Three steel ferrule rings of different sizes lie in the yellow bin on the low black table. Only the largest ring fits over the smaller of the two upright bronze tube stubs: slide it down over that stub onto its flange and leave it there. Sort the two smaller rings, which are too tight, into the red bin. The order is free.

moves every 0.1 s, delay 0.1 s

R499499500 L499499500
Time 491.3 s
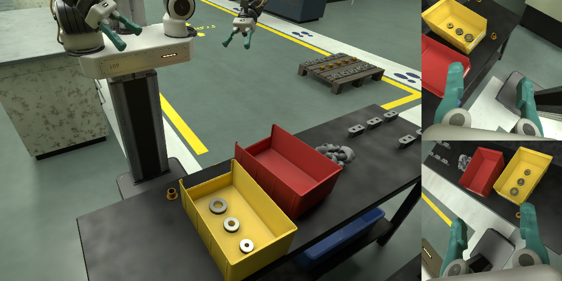C538 R454555415573568490476511403072e389490488 L520582482461561431419513557072e488492527

L499500497500499500500
L499500491501498500500
L499502480502495500500
L499503467504492500500
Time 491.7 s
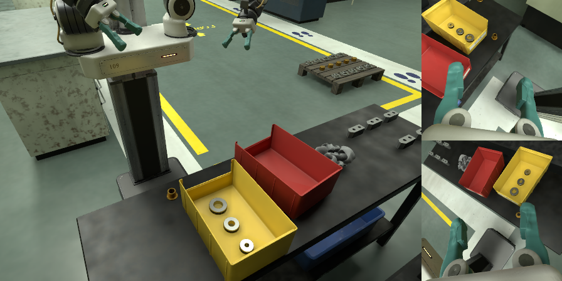C538 R454555415573568490477511403072e389490488 L520582480462561431418512556072e488492526

R499500500 L498505455505490501500
L498506448506488501500
L498506445506486501500
L498506444507486500500
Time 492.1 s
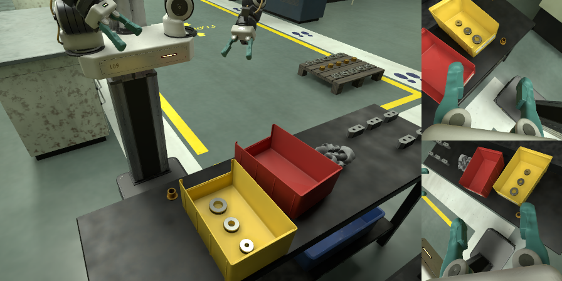C538 R454555415573568490476511403072e389490488 L520585462471566431411508545072e488492523

L498506444507486500500
L498506444506486500500
L498505443506486500500
L498505443506486501500
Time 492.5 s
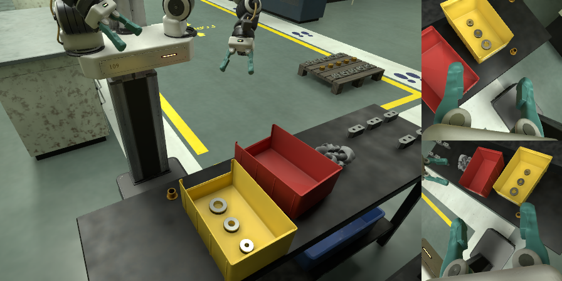C538 R454555415573568490476511403072e389490488 L519588440483572433404503528072e492494518

L498505444506486501500
L498506444506485500500
L498505444506485500500
L497505444506486500500
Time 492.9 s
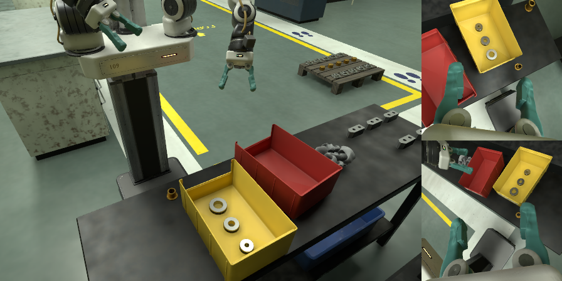C538 R454555415573568490476511403072e389490488 L519591418494578438401500510072e497498506

L497505444506486500500
L498506445506486500500
L499506446506486500500e463530445
L499505445506486500500e460539445
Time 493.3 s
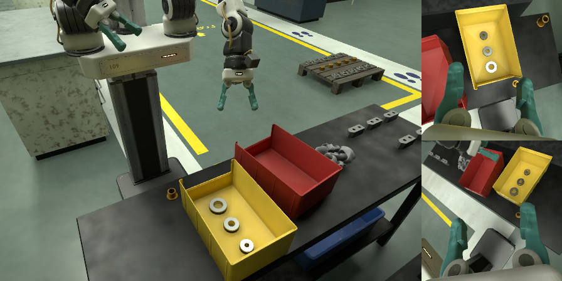C538 R454555415573568490476511403072e389490488 L518594395503583445400498492072e490505486

L497503447506487499500e465545451
L497503452505488499500e477549460
L498503462504491499500e487546470
L498503475502494499500e494535481
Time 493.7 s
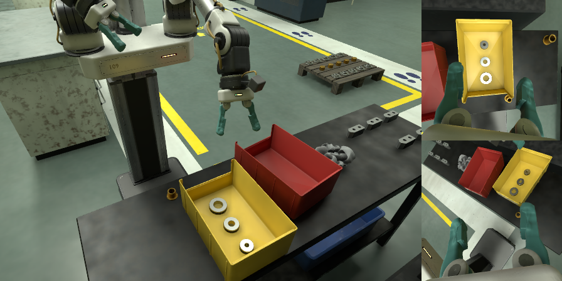C538 R453555415573568490476511403072e389490488 L517596375511588453403499475072e477522467

L499501488501496499500e498521490
L500500496
hold
hold
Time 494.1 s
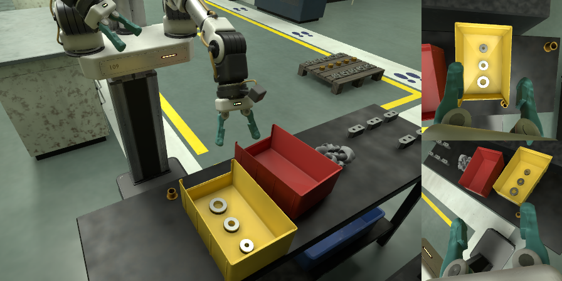C538 R453555415573568490476511403072e389490489 L517597370514589456404500470072e476531462

hold
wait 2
L500498502
L500497503
hold
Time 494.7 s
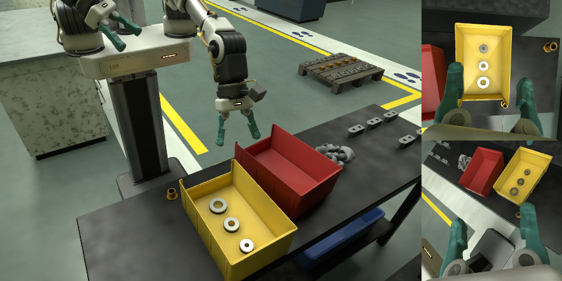C538 R453555415573568490477511403072e389490488 L517596370514588455404500470072e476531462

hold
hold
L500500501
R500502502 L500502501
R500506502e500506499 L500506501e501508499
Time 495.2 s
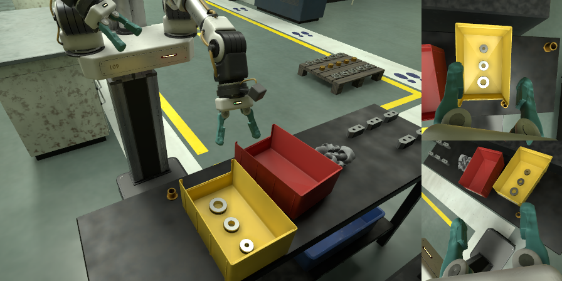C538 R453555415573568490477511403072e389490488 L517596370514588455404500470072e476531462

R500511501e500512499 L500510502e501513500
R500515501e500518499 L500515502e500518500
R500519501e501520499 L500518501e500521500
R500523502e501522499 L499523501e501524499
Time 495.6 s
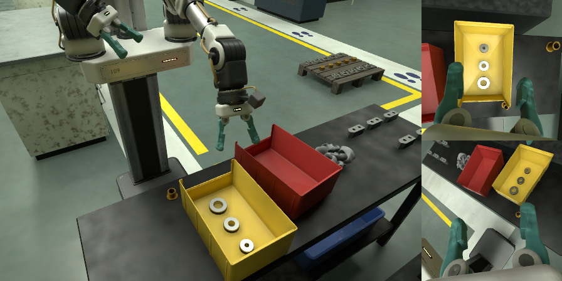C538 R454560415573568490477511403072e389494488 L517601370514588455404500470072e476535462

R499527501e501523497 L499527501e501526499
R499527501e501523497 L500527501e501526499
R500525501e501523498 L500525502e501525499
R500522501e500523499 L500522502e500524500
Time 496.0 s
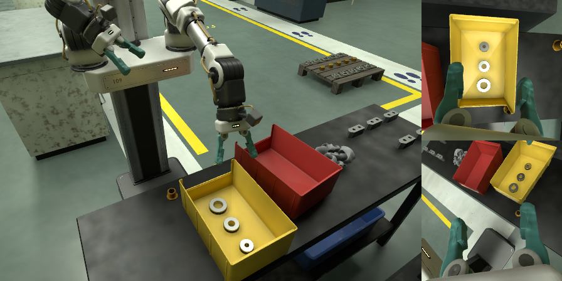C538 R453571415573568490477511403072e389503488 L517612370514588455404500470072e476545462

R500521502e500523499 L500521502e500524500
R500522502e500523499 L499521501e501525499
R500523501e501523499 L500522501e501525499
R500523501e501523498 L500523501e501525499
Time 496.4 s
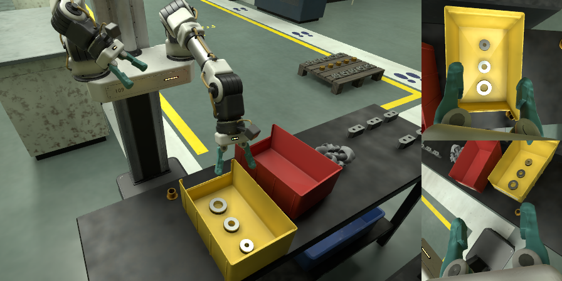C538 R454580415573568490477511403072e389512488 L517621370514588455404500471072e476554462

R500522501e501523499 L500522501e501524500
R500522501e500523499 L500522501e501524500
R499521501e500523500 L500521501e500524500
R499522501e500523499 L500522502e500524499
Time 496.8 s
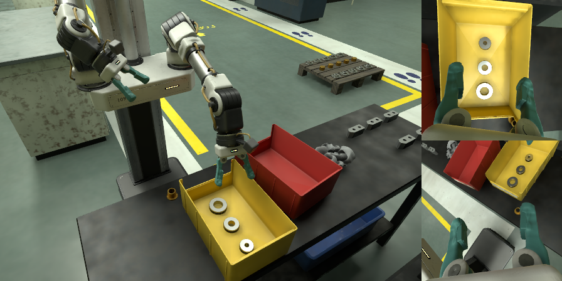C538 R454589415573568490477511403072e389521488 L517631370514588455404500470072e476563462

R500522501e500523499 L499521501e500524500
R500522502e501523499 L500522501e501524500
R500521502e501523500 L500521501e501524500
R500521501e500523499 L500521502e500524500
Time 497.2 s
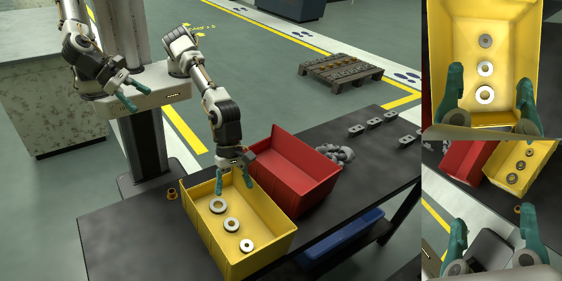C538 R453599415573568490477511403072e389531488 L517640370514588455404500470072e476572462

R500523501e500523498 L499523501e500525499
R500522501e500522499 L499522501e501524499
R500522501e501522499 L500522501e501524499
R500521501e501523500 L500520501e501523500
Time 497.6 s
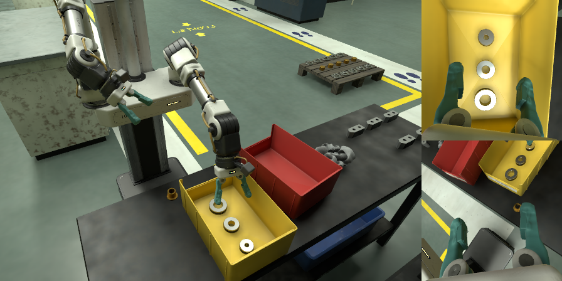C538 R453608415573568490477511403072e389540488 L517649370514588455404500471072e476582462

R500522501e500523499 L500522501e501524500
R500522501e500523499 L500522501e501524500
R500523501e500523499 L500523501e500525499
R499522501e500523500 L500521501e500524500
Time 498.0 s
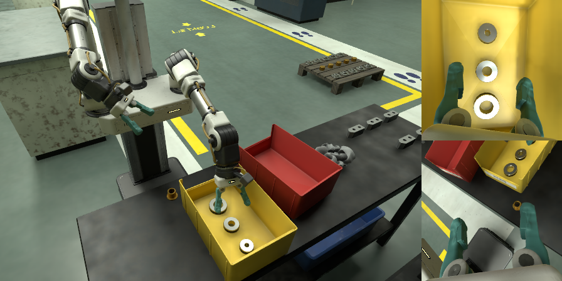C538 R454617415573568490477511403072e389549488 L517658370514588455404500470072e476591462

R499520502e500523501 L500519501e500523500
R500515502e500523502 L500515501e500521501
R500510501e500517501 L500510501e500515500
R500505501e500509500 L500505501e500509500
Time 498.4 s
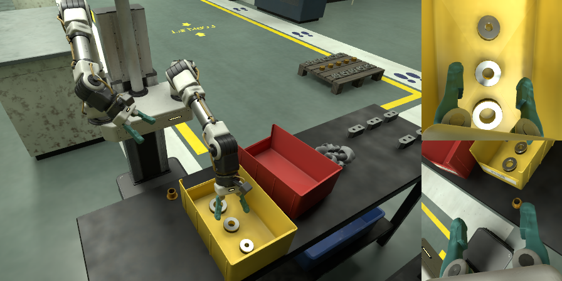C538 R453624415573568490476511403072e389558488 L517665370514588455404500470072e476599462

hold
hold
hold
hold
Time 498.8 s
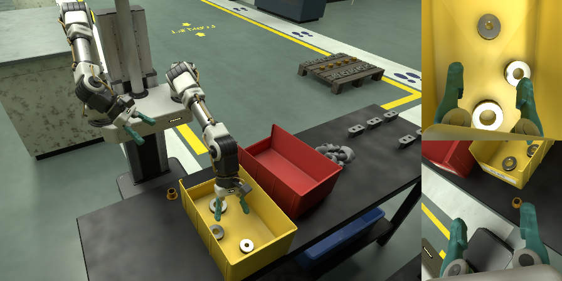C538 R453625415573568490477511403072e389560489 L517666370514588455404500470072e476601462

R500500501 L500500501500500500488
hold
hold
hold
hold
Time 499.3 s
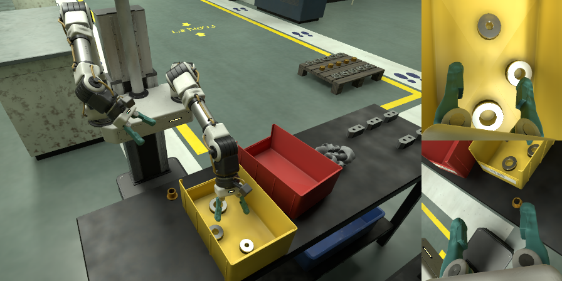C538 R453625415573568490477511403072e389560488 L517666370514588456404500470068e476602462

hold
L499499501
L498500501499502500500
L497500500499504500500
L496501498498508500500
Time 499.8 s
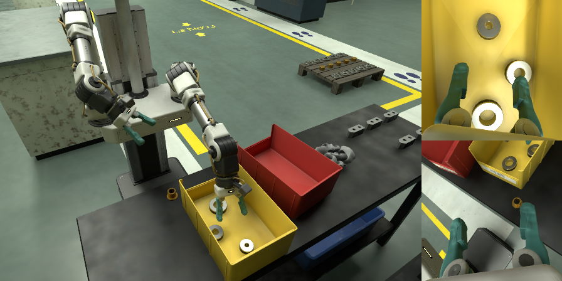C538 R453625415573568490477511403072e389560488 L517666370514588455404500471060e476601462

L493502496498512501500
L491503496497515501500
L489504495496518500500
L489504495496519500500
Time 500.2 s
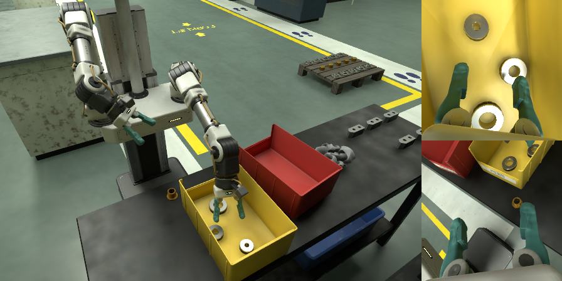C538 R453625415573568490477511403072e389560488 L514668369506587451401499486060e478601462

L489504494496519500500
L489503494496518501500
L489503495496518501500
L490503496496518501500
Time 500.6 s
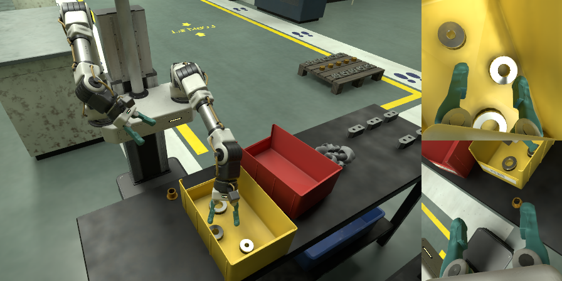C538 R454625415573568490477511403072e389560488 L510669366493584447401499511060e483603463

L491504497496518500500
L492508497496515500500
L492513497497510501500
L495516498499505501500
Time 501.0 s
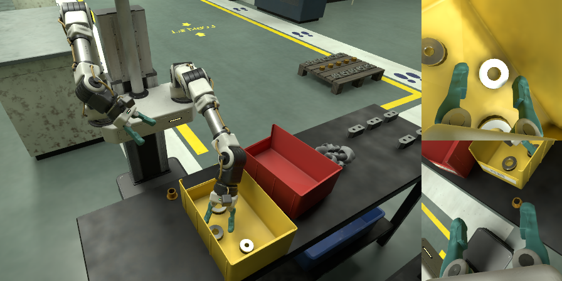C538 R454625415573568490477511403072e389560488 L506672364480582446406500534060e487607462

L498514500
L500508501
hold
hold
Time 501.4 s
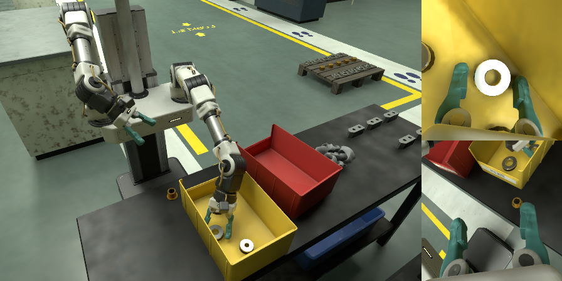C538 R454625415573568490477511403072e389560488 L505677364477581446408500539060e488611461

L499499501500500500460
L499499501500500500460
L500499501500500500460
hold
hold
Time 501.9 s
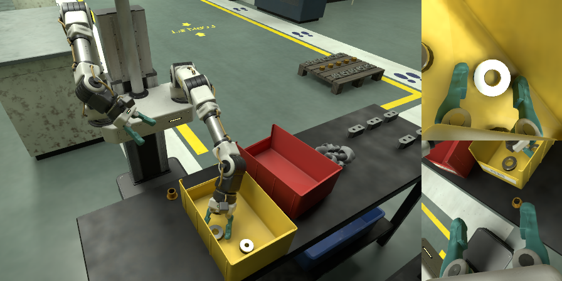C538 R454625415573568490477511403072e389560488 L505677364477581446408500539060e488611461

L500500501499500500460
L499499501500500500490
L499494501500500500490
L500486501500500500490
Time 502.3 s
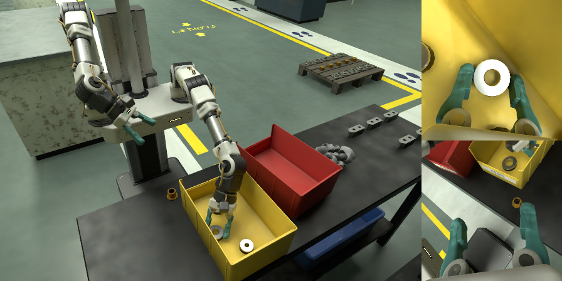C538 R453625415573568490477511403072e389560488 L505677364477581446408500539047e488611461

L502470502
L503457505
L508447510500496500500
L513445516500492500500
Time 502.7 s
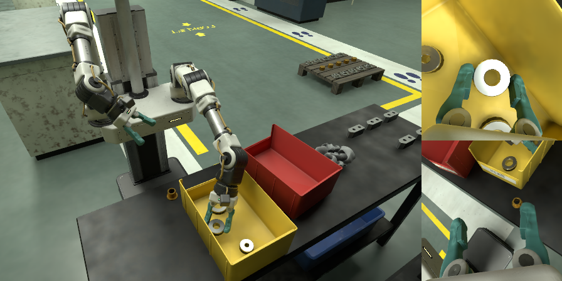C538 R454625415573568490477511403072e389560488 L505668364477581446408500538047e487606463

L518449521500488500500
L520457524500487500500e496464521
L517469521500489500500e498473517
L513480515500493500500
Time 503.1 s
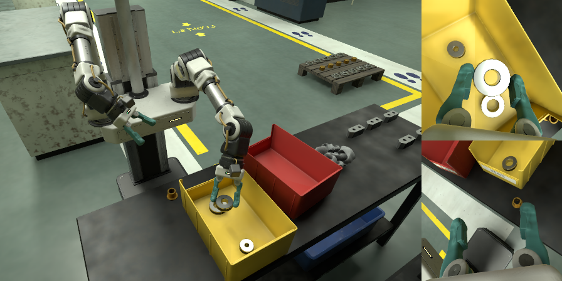C538 R453625415573568490477511403072e389560488 L512649371485581443403500525047e485591470

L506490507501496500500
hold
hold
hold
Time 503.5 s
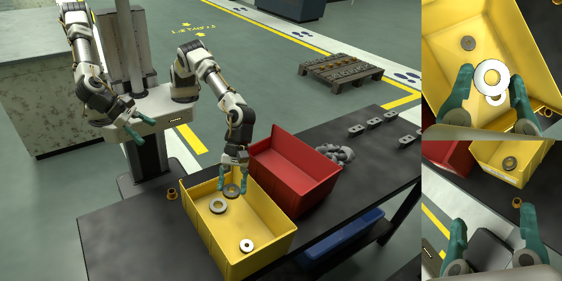C538 R454625415573568490477511403072e389560488 L515644375489581443402500518047e485586473

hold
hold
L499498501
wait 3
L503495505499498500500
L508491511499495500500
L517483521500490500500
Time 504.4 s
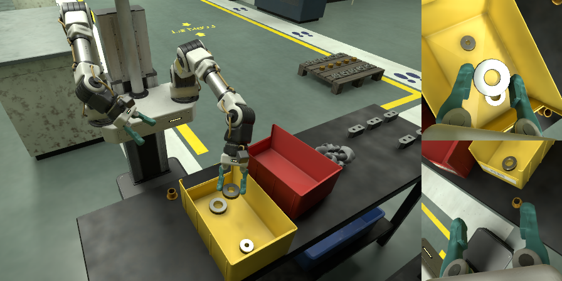C538 R454625415573568490477511403072e389560488 L515643375489581442402500518047e484586473

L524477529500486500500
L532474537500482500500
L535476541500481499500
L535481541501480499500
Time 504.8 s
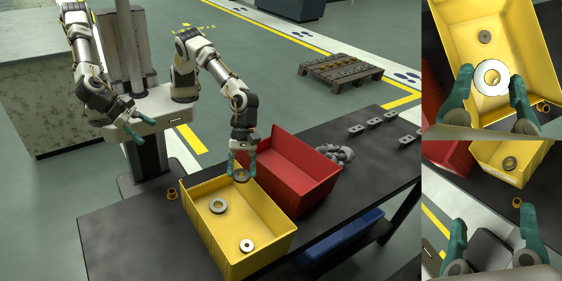C538 R454625415573568490477511403072e389560488 L524636385500580441400500500047e482578480

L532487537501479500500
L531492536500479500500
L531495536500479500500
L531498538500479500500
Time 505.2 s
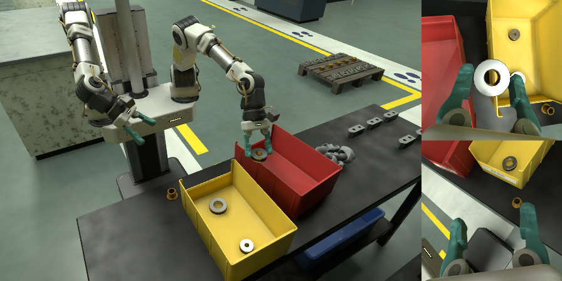C538 R454625415573568490477511403072e389560488 L537631400516581443404500473047e480571488

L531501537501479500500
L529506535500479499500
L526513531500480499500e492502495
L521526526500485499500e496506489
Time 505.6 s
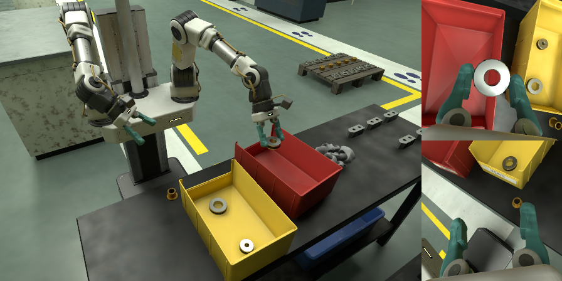C538 R454625415573568490477511403072e389560488 L550631414531581450415500447047e478569492

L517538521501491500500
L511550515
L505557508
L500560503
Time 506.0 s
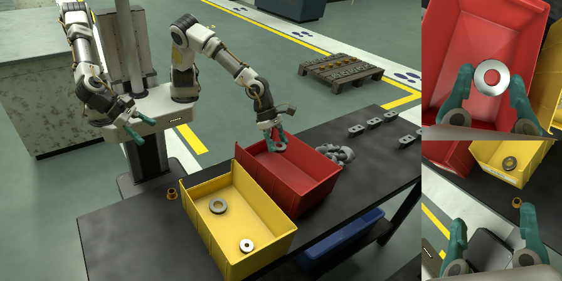C538 R454625415573568490477511403072e389560488 L557645422538581455424500435047e479571488

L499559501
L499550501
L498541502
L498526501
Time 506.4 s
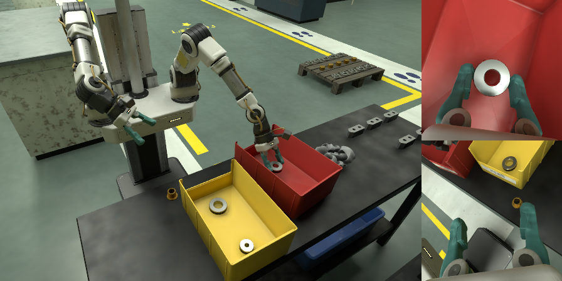C538 R454625415573568490477511403072e389560488 L558669422538581456424500435047e489578483

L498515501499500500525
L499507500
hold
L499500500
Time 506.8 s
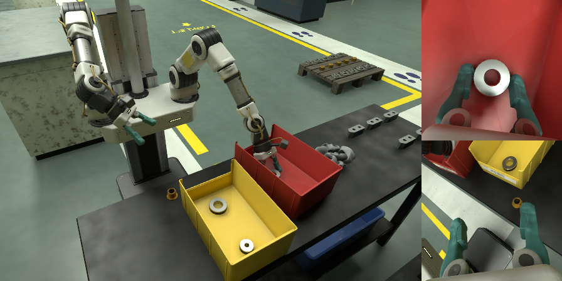C538 R454625415573568490477511403072e389560488 L557677423538581455424500435047e496580484

hold
hold
hold
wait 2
L500492501
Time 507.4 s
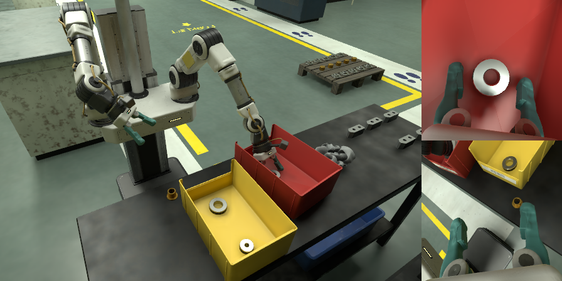C538 R454625415573568490477511403072e389560488 L557677422538581455424500435072e497580484

L500484501
L499470500
L499458500
L499447500
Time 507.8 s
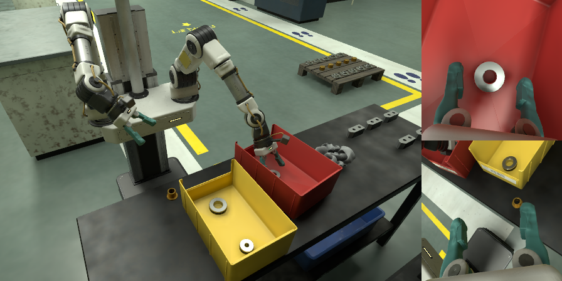C538 R454625415573568490477511403072e389560488 L557670422538581455424500435072e492578484

L500442501
L500441499
L498442495
L492454480499502498500
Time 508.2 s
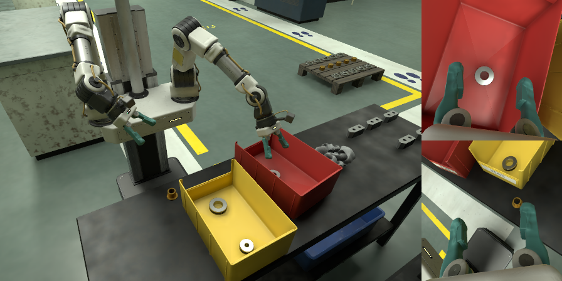C538 R454625415573568490477511403072e389560488 L557647422538581455424500435072e480572486

L485468464497503497500
L480484451496504497500
L477493446496505497500
L476498445495505496500
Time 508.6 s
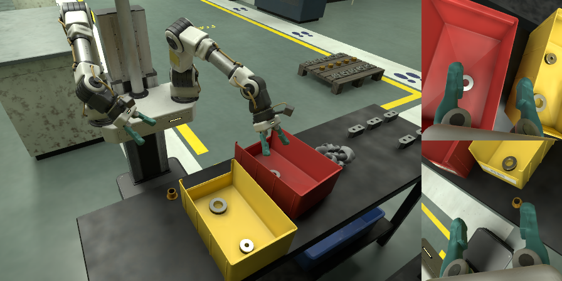C538 R454625415573568490476511403072e389560488 L551636407539578450421500438072e475573484

L476499445495505496500e497519479
L476499445495505496500
L476498444495505497500
L476499444494505497500
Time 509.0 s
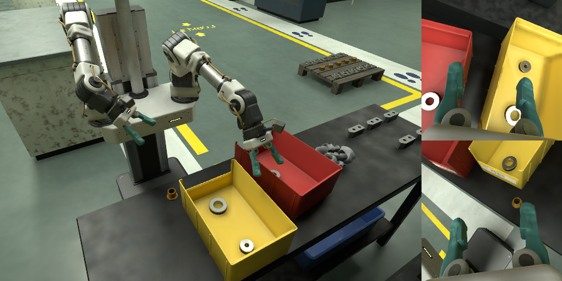C538 R454625415573568490476511403072e389560488 L542636385539573444417500444072e473581475

L478502446494505497500
L479514451495505497500
L482528458496504497500
L486542467496503498500
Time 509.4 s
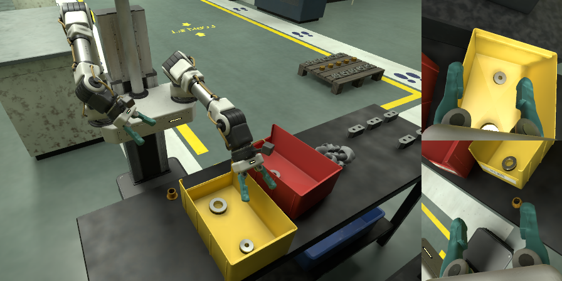C538 R453625415573568490476511403072e389560489 L533639365538568437414500449072e473594466

L490550476497503498500
L493550483497502499500
L495546486498502499500
L496535490498501499500
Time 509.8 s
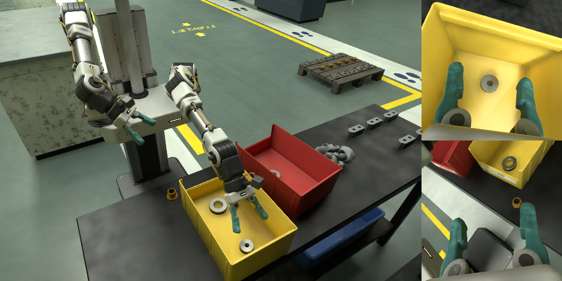C538 R453625415573568490476511403072e389560489 L528658355537565434412501452072e475609459

L498522494
L500509498
L500503500
hold
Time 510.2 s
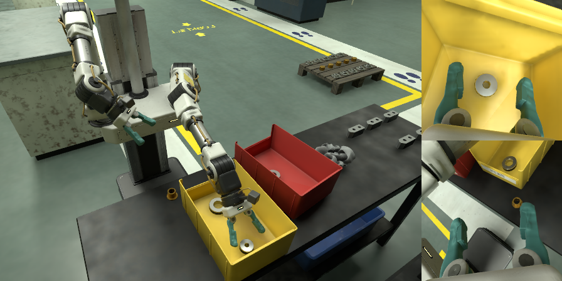C538 R453625415573568490477511403072e389560489 L527666352537564433412501452072e476618457

hold
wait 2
L501499502
hold
hold
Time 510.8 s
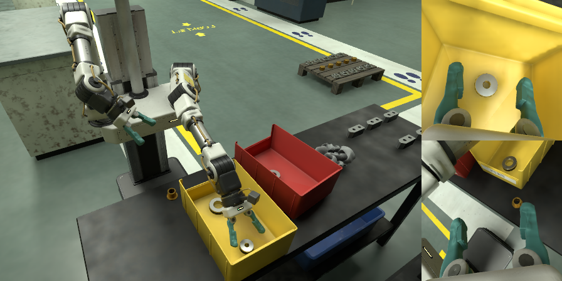C538 R453625415573568490477511403072e389560489 L528666352537564433412501452072e476618457

hold
L500502502500502501500
L500506502501504501500
L500514502502506502500
L499520501502507502500
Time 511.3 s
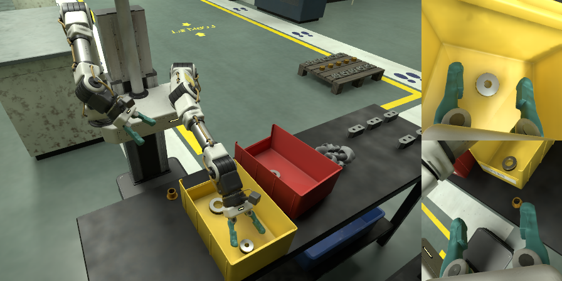C538 R453625415573568490477511403072e389560489 L528668352535565432411500454072e478618458

L500521502
L500516502
L499509501500501500500
L499503501
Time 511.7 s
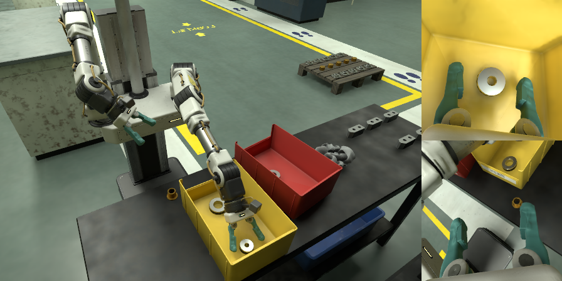C538 R454625415573568490477511403072e389560489 L528676353530567432408500460072e481622458

hold
L500498501500500500460
L500498501500500500460
L500499501500500500460
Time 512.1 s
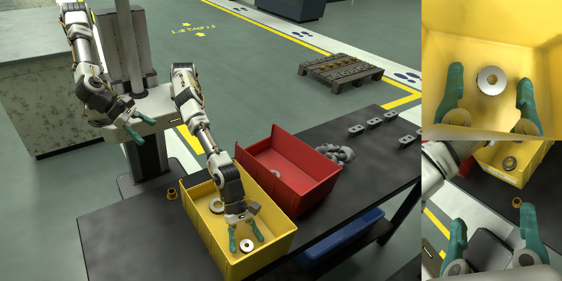C538 R453625415573568490477511403072e389560489 L527677352529567432408500461072e481623458

L500499502
L500499502500500500460
L499498501500500500460
L499498501500500500490
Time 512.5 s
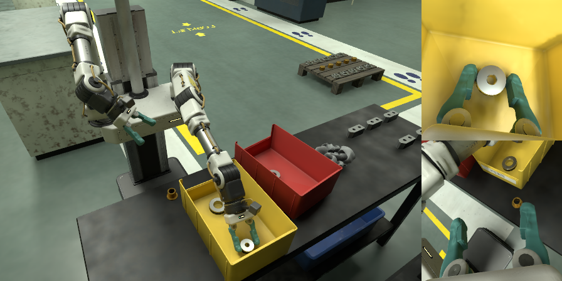C538 R453625415573568490477511403072e389560489 L528677353529567432408500461039e481622458

L500498501499500500490
L500497501499500500490
L500492501
L500484502
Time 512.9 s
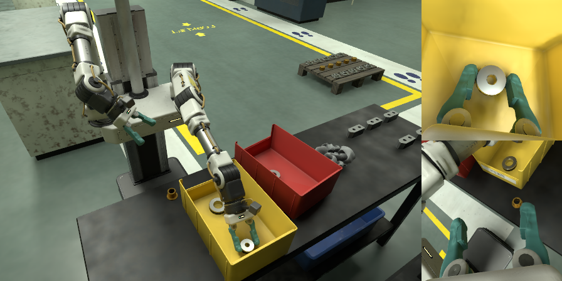C538 R454625415573568490477511403072e389561489 L528676352529567431408500461038e481622458

L501470503
L503457505
L509447510500498500500
L515445516500497500500e500464509
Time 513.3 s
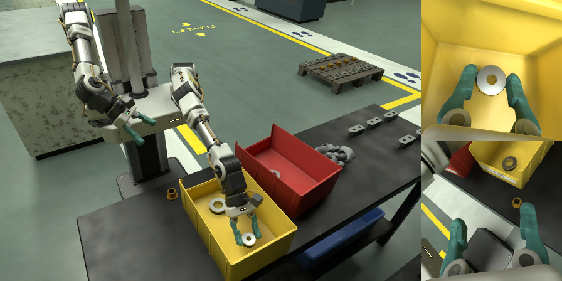C538 R454625415573568490477511403072e389560489 L528666353529567431408500461038e480616458

L521450521500496500500e502465511
L522458523501496500500e503471511
L519471519501496500500
L513481513
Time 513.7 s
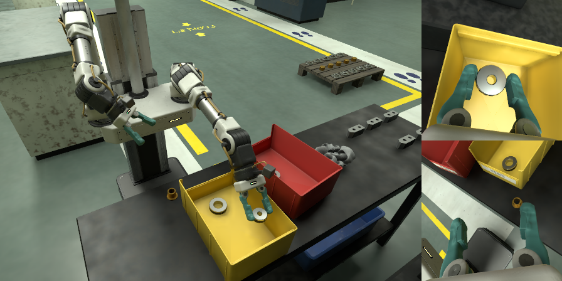C538 R454625415573568490477511403072e389560488 L535647360532567433410499457038e480602462

L507491507
hold
hold
hold
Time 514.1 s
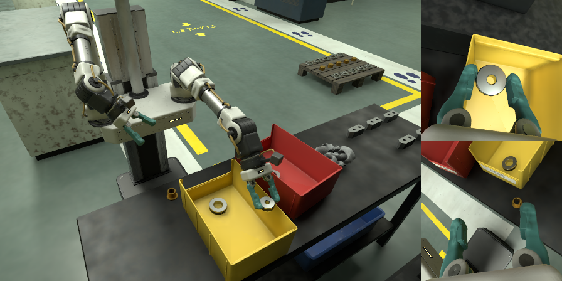C538 R454625415573568490477511403072e389560488 L539643363533567434411500455038e480599464

L499499501
hold
L499499501
L499499501
hold
L499499501
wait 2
L503495504500499500500
L507490509500498500500
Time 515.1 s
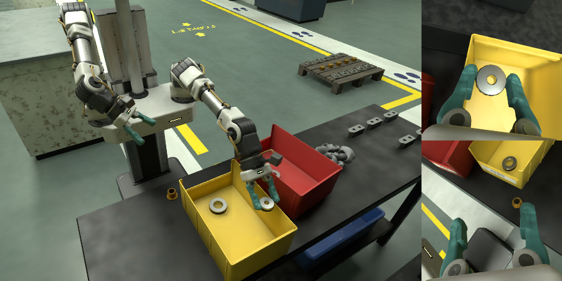C538 R454625415573568490477511403072e389560489 L538643363533567434411500455038e480599464

L515482516499497500500
L522477522499496500500
L529473529500495500500
L534474534501495500500
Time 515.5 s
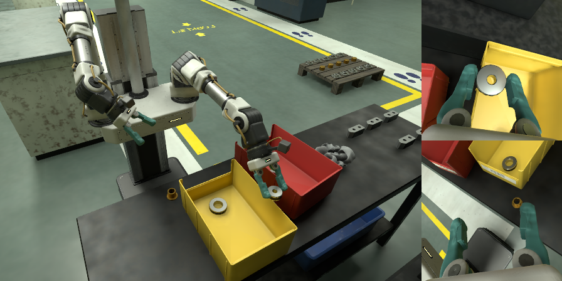C538 R454625415573568490477511403072e389560489 L545636369536567435413499451038e481594466

L538480538500494500500
L539489539500493500500
L541495540500492500500
L541499540500492499500
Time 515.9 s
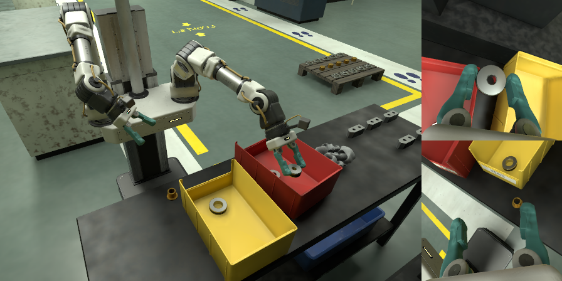C538 R454625415573568490477511403072e389560488 L560630383542567438417499444038e484587472

L537510536500493499500
L531523532500494500500e516499507
L519538520500496500500e516504503
L508548509
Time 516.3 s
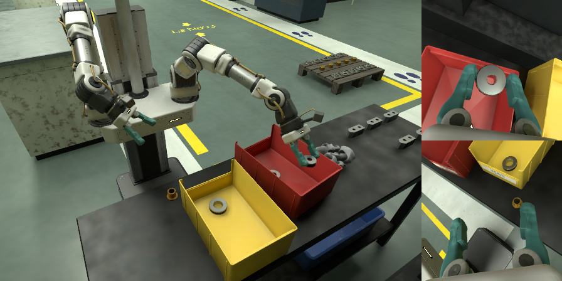C538 R454625415573568490477511403072e389560488 L575636397547567442423500436038e489585475

L500554502
L498555501
L498554501
L498551501
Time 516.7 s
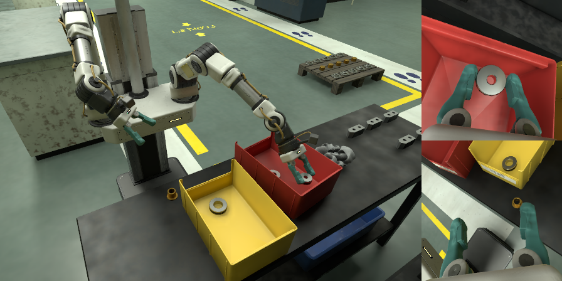C538 R454625415573568490477511403072e389560488 L576657398548567443423500436038e495590474

L498544501
L499533501
L499521501
L499513501500500500534
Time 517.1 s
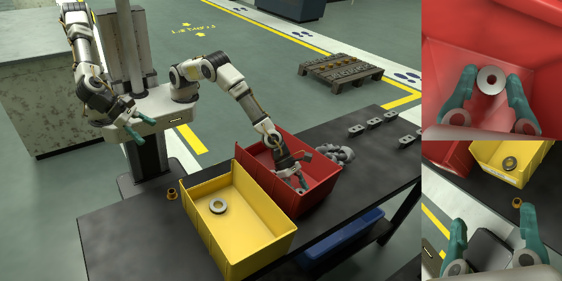C538 R454625415573568490477511403072e389560489 L576674398548567443423500436038e504596475

L498506500
L498502500
hold
hold
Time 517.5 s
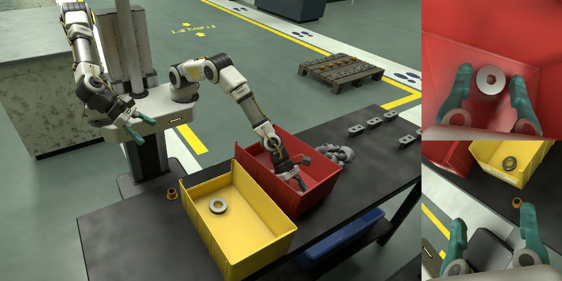C538 R454625415573568490477511403072e389560489 L575677398548567443423500436062e506598475

hold
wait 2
R505501498500499501500 L500492501
R513502494499498503500 L499483501
R526505488499496506500 L497469502
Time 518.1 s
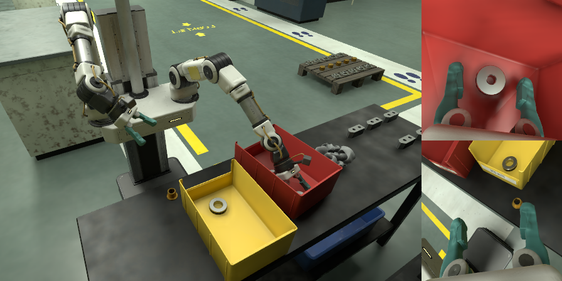C538 R455626415572569491477510403072e389560488 L575675398548567443423500436072e506598475

R537507482499495508500 L496456504
R546510478498493510500 L495445507
R551510476497493510500 L493440509e474472507
R553510476497493511500 L492438510
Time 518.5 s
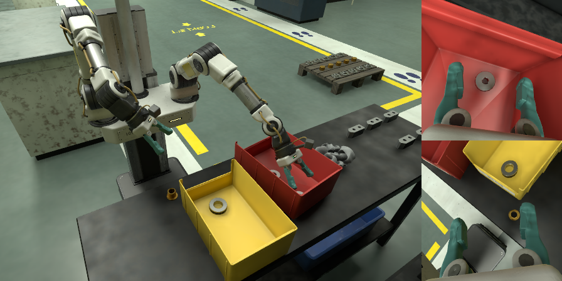C538 R470629407564577495484507401072e396560474 L574657399548566443423500436072e497590475

R553510475497493511500 L491442512
R553511474498492511500 L484459519
R551513475498492511500e553534464 L478480525
R547521477497493511500e558540474 L479497524
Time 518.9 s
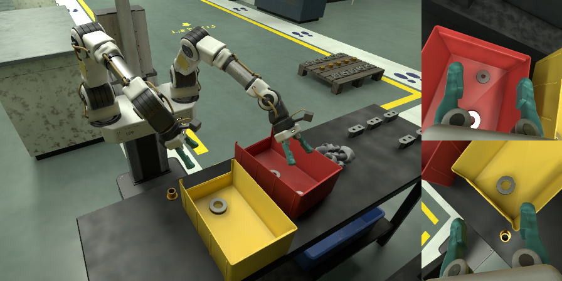C538 R491634396551586500495503400072e410568455 L569639405548566443423500436072e488579481

R542531481497493510500e557545482 L485505518
R531544486497496506500e546542488 L493505510
R520553491498498502500e535535495
R509555496e523526498
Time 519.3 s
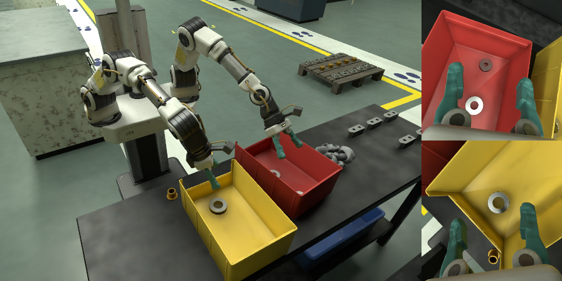C538 R506648389541591501502501400072e431584446 L564640411548566443423500436072e485573488

R502550499
R499538500
R499525500
R498511500
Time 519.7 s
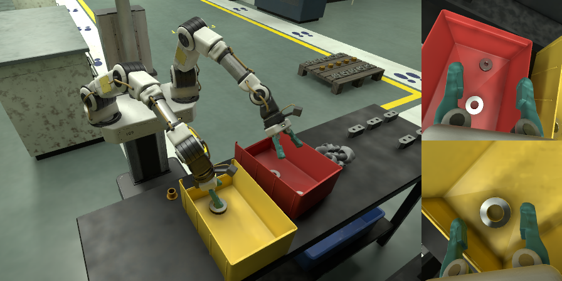C538 R508666388541591501503500400072e438592445 L564640411548567443423500436072e484573488

hold
hold
hold
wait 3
R499498501
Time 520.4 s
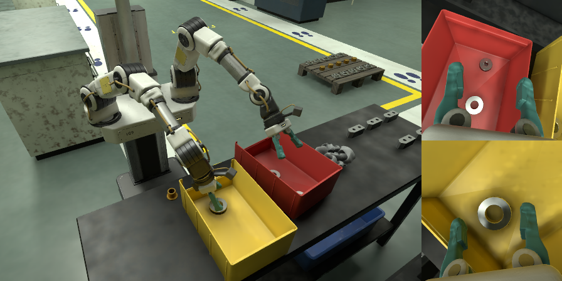C538 R508668388541591501502500400072e438593444 L564640411548567443423500436072e484573487

hold
hold
hold
R498503501
R498509501
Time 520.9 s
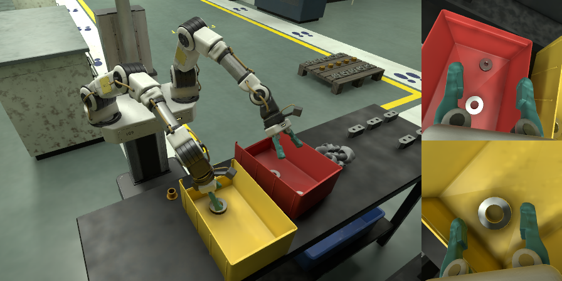C538 R508668388541591501502500400072e438593445 L564640411548567443423500436072e484573487

R499517500500500501500
R499522500
R499520500
R499514501
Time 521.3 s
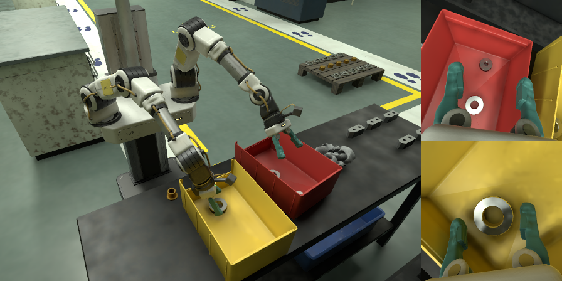C538 R508675388540592501502500400072e439596443 L564640411548567443423500436072e484573487

R499506501
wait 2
R499499500500500500460
R499499500500500500460
R499499500500500500460
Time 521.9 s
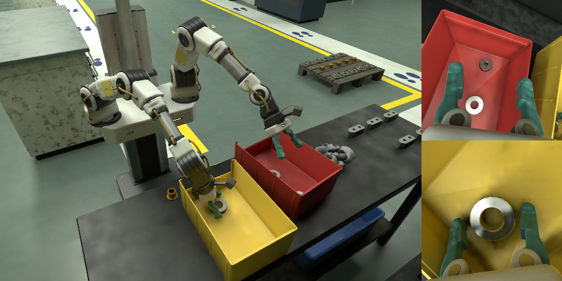C538 R508677388540592501502500400072e440597443 L564640411548567443423500436072e484573487

R499499501500500500460
R499499501500500500490
R499499501500500500490
R499496501500500500490
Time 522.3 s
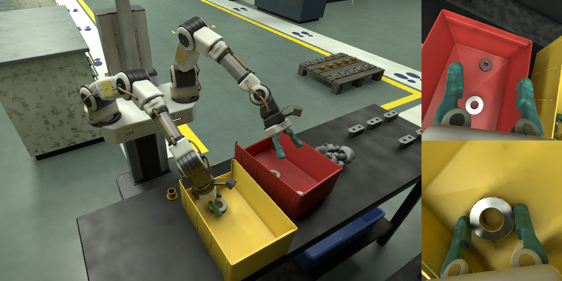C538 R507677388540592501502500400057e440597443 L564640411548567443423500436072e484573487

R499489501
R496476501500502499500
R492462502500504499500
R486450504500507500500
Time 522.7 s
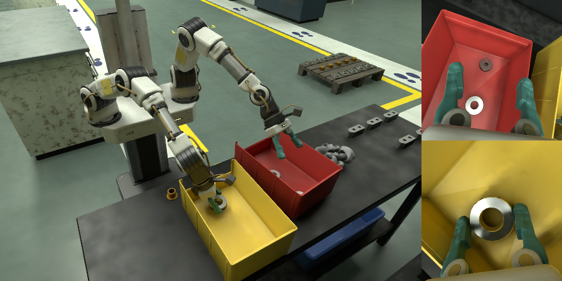C538 R507672389541591500501500400057e439595444 L564640411548567443423500436072e484573487

R483443505500510500500
R480439505500512500500
R479439506501512500500
R476444507501513501500
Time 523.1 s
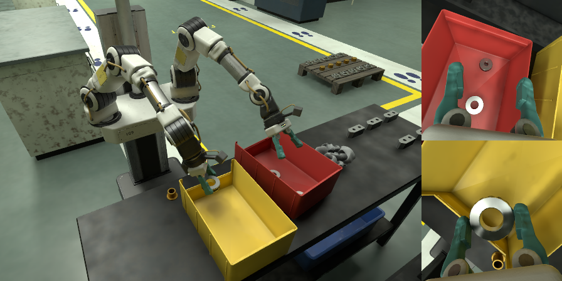C538 R500650390541591494487500401057e433582452 L564640411548567443423500436072e484573487

R472452508500516501500
R469462508500518500500
R468473508500520500500
R467485508500521500500e482484522
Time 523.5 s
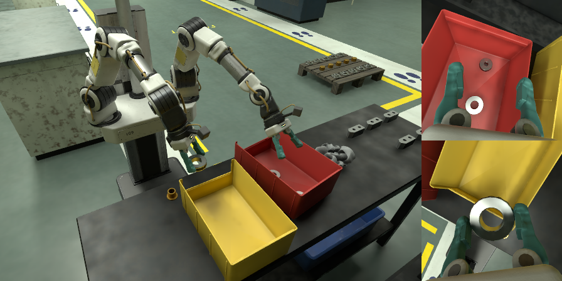C538 R490633393539591486466500406057e424571461 L564640411548567443423500436072e484573487

R467494508500521501500e485487523
R469500509500521501500e487490522
R471506508500521501500e490493519
R473517507500519500500e496497517
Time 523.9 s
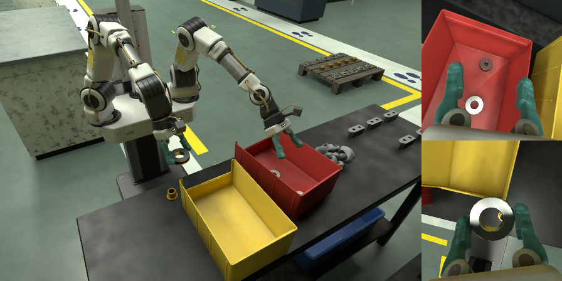C538 R477631396533591476441500419057e417565470 L564640411548567443423500436072e485573487

R476530506500514500500e506501514
R482543505500508500500e518506510
R489552503500504500500e526511502
R494555502
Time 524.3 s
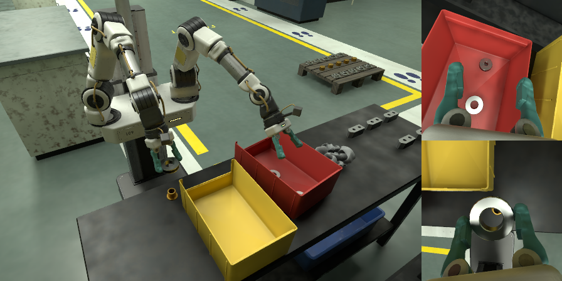C538 R470645398528591471428500430057e418565476 L564640411548567443423500436072e485573487

R497554501
R498545501
R498531501
R499516501
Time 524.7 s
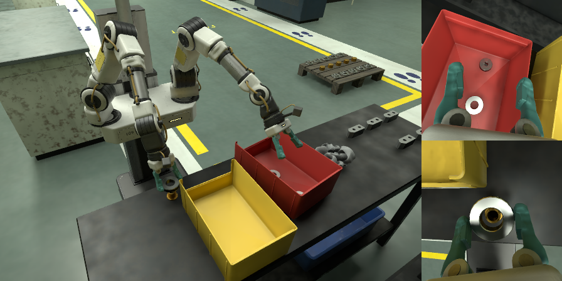C538 R469665398528591471427500431057e427570472 L564640411548567443423500436072e485573487

R499506502 L499499501
hold
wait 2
R500499501
R500501503
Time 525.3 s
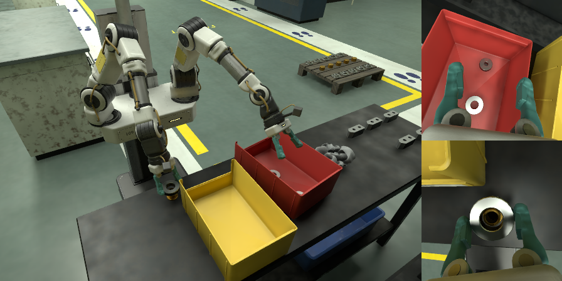C538 R469668399528591471428500431057e429572470 L564640411548567443423500436072e485573487

R499503504500501500500
R499504504
R499504503
R499504502
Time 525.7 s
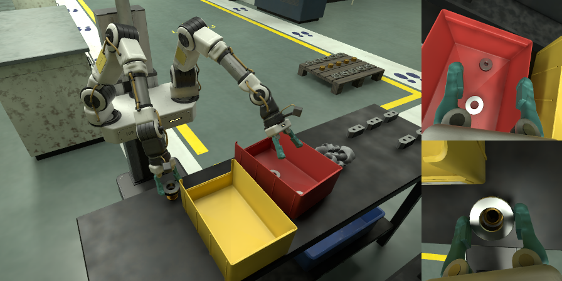C538 R469670400528591471427500432057e429572470 L564640411548567443423500436072e485573487

R499505501
R499505500
R499505500
R499504501
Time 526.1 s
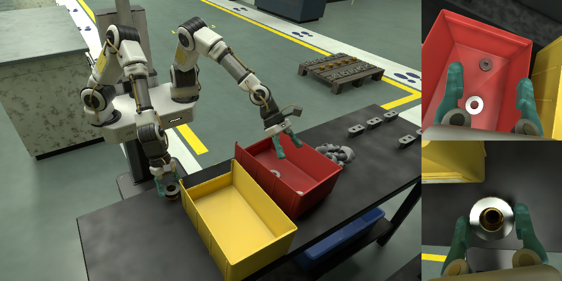C538 R469672400528591471427500432057e430573469 L564640411548567443423500436072e485573487

R499504501
R499506501
R499499500500500500500
hold
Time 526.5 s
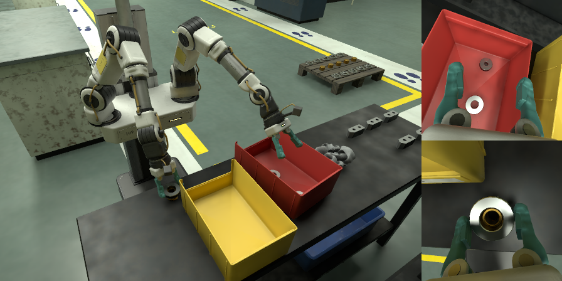C538 R469673400528591470427500432057e430573468 L564640411548567443423500436072e485573487

hold
hold
hold
hold
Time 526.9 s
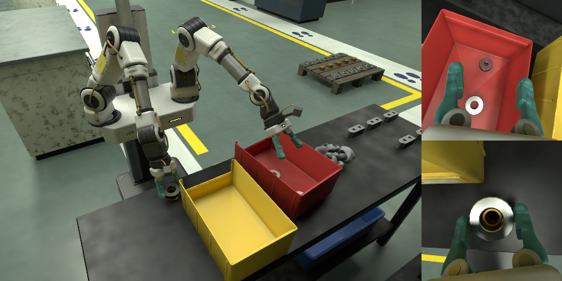C538 R469673400528591470427500432057e430573468 L564640411548567443423500436072e485573487

hold
R499500501502501499500
R499501501504502496500
R499502501505504495500
R499503501503504497500
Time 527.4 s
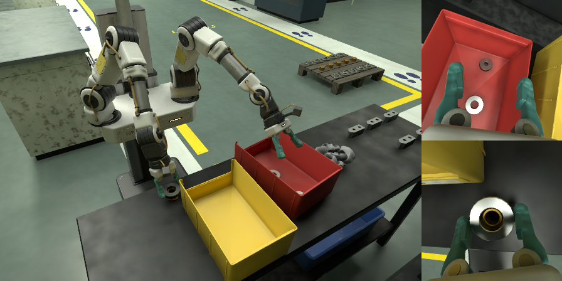C538 R469673400530591473426505433057e429573467 L564640411548567443423500436072e485573487

R499503501498504503500
R499504502493504510500
R499503501492504510500
R500502501495504506500
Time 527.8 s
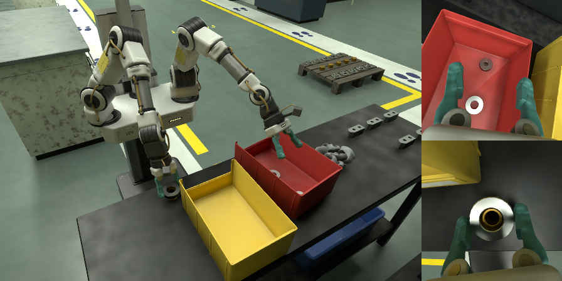C538 R468674400523592467422497437057e432574470 L564640411548567443423500436072e485573487

R500502500501504498500
R499502500507504491500
R499502500508504490500
R499501499505504494500
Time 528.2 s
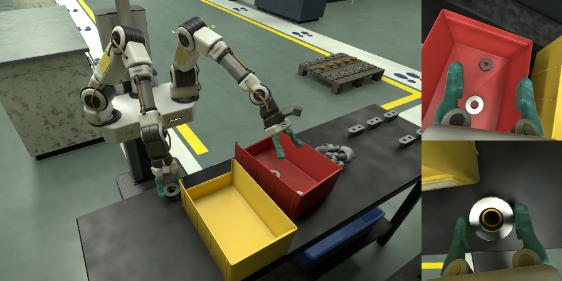C538 R469674400526591469419503442057e433574471 L564640411548567443423500436072e485573487

R499502501499504502500
R500503501494504510500
R500502501493504511500
R500500500495504506500
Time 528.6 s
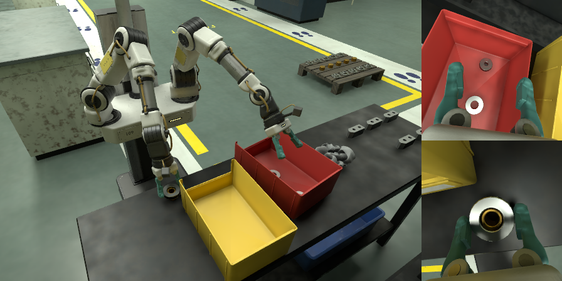C538 R469675400519592465416497446057e435575472 L564640411548567443423500436072e485573487

R499501500499504500500
R499502500502504495500
R499503500503503495500
R499502500502502497500
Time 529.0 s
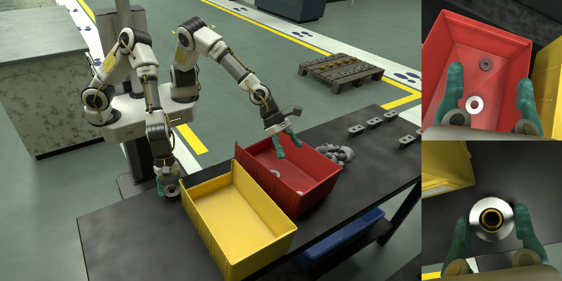C538 R469675400519591464413498451057e437577475 L564640411548567443423500436072e485573487

hold
hold
hold
R499499500
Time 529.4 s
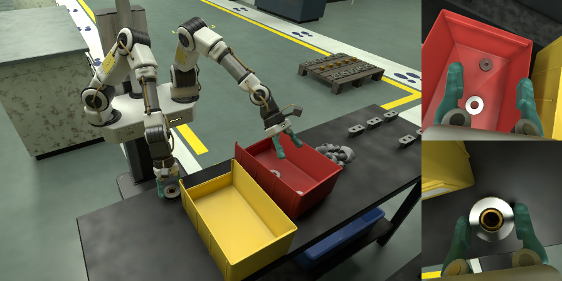C538 R469676400519591464412500452057e436577474 L564640411548567443423500436072e485573487

R499501500
R499503500
R499504501
R499504501
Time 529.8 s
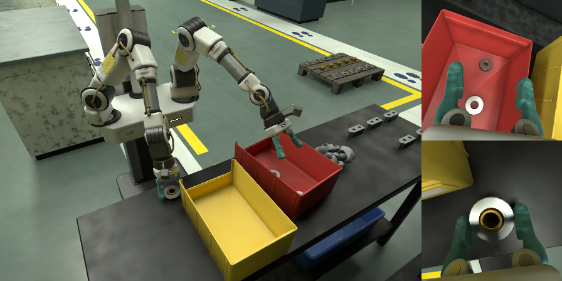C538 R469677400519591465412500452057e437577473 L564640411548567443423500436072e485573487

hold
hold
R499500501500500500515
hold
hold
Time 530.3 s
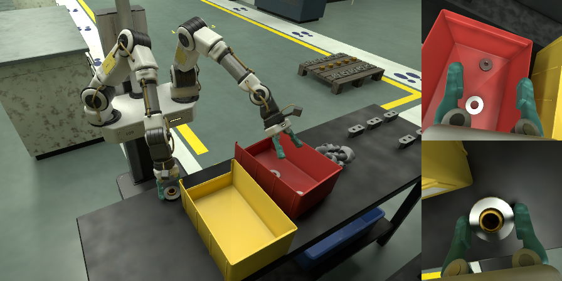C538 R469678400519591464412500452057e437577472 L564640411548567443423500436072e485573487

hold
R499500500
R499496500
R499489500
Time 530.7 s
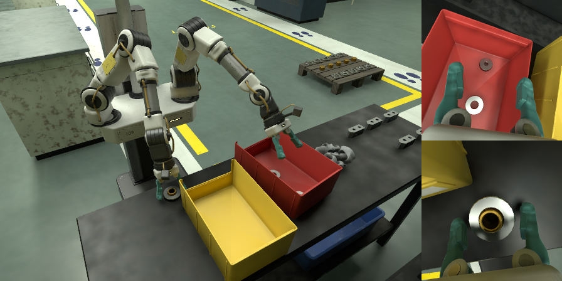C538 R469678400519591464412500452072e437577472 L564640411548567443423500436072e485573487

R499477501
R499464502
R497454506
R494448511
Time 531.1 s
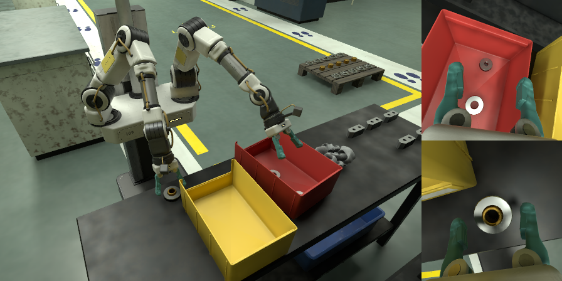C538 R468670400519591464412500452072e434575477 L564640411548567443423500436072e485573487

R490449517
R488454521e476488532
R488466519e487497531
R492476514e494501525
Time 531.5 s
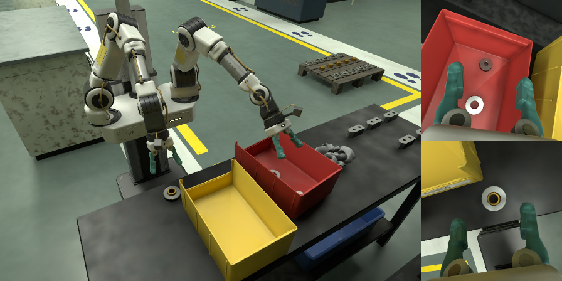C538 R465651406520591464412500452072e424568488 L564640411548567443423500436072e485573487

R496487508e497502513
R498494503e499501505
Re501501500
hold
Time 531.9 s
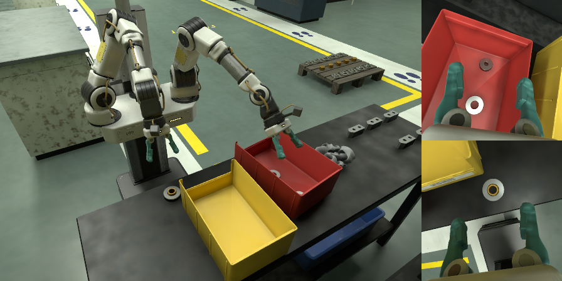C538 R463644410520591464412500452072e422568495 L564640411548567443423500436072e485573487

hold
hold
R499499501
hold
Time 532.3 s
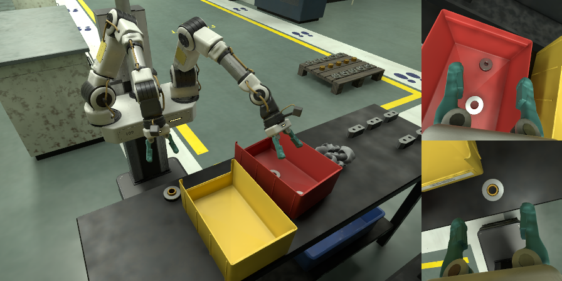C538 R463644410519591464412500452072e422568495 L564640411548567443423500436072e485573487

hold
hold
hold
hold
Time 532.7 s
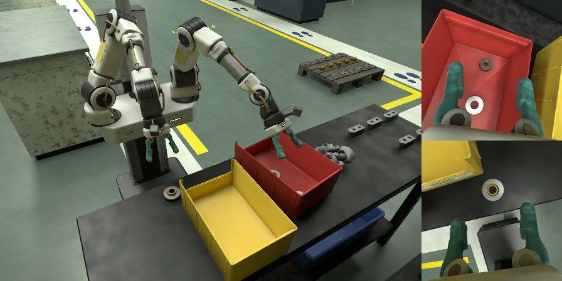C538 R463644410519591464412500452072e422568495 L564640411548567443423500436072e485573487

done
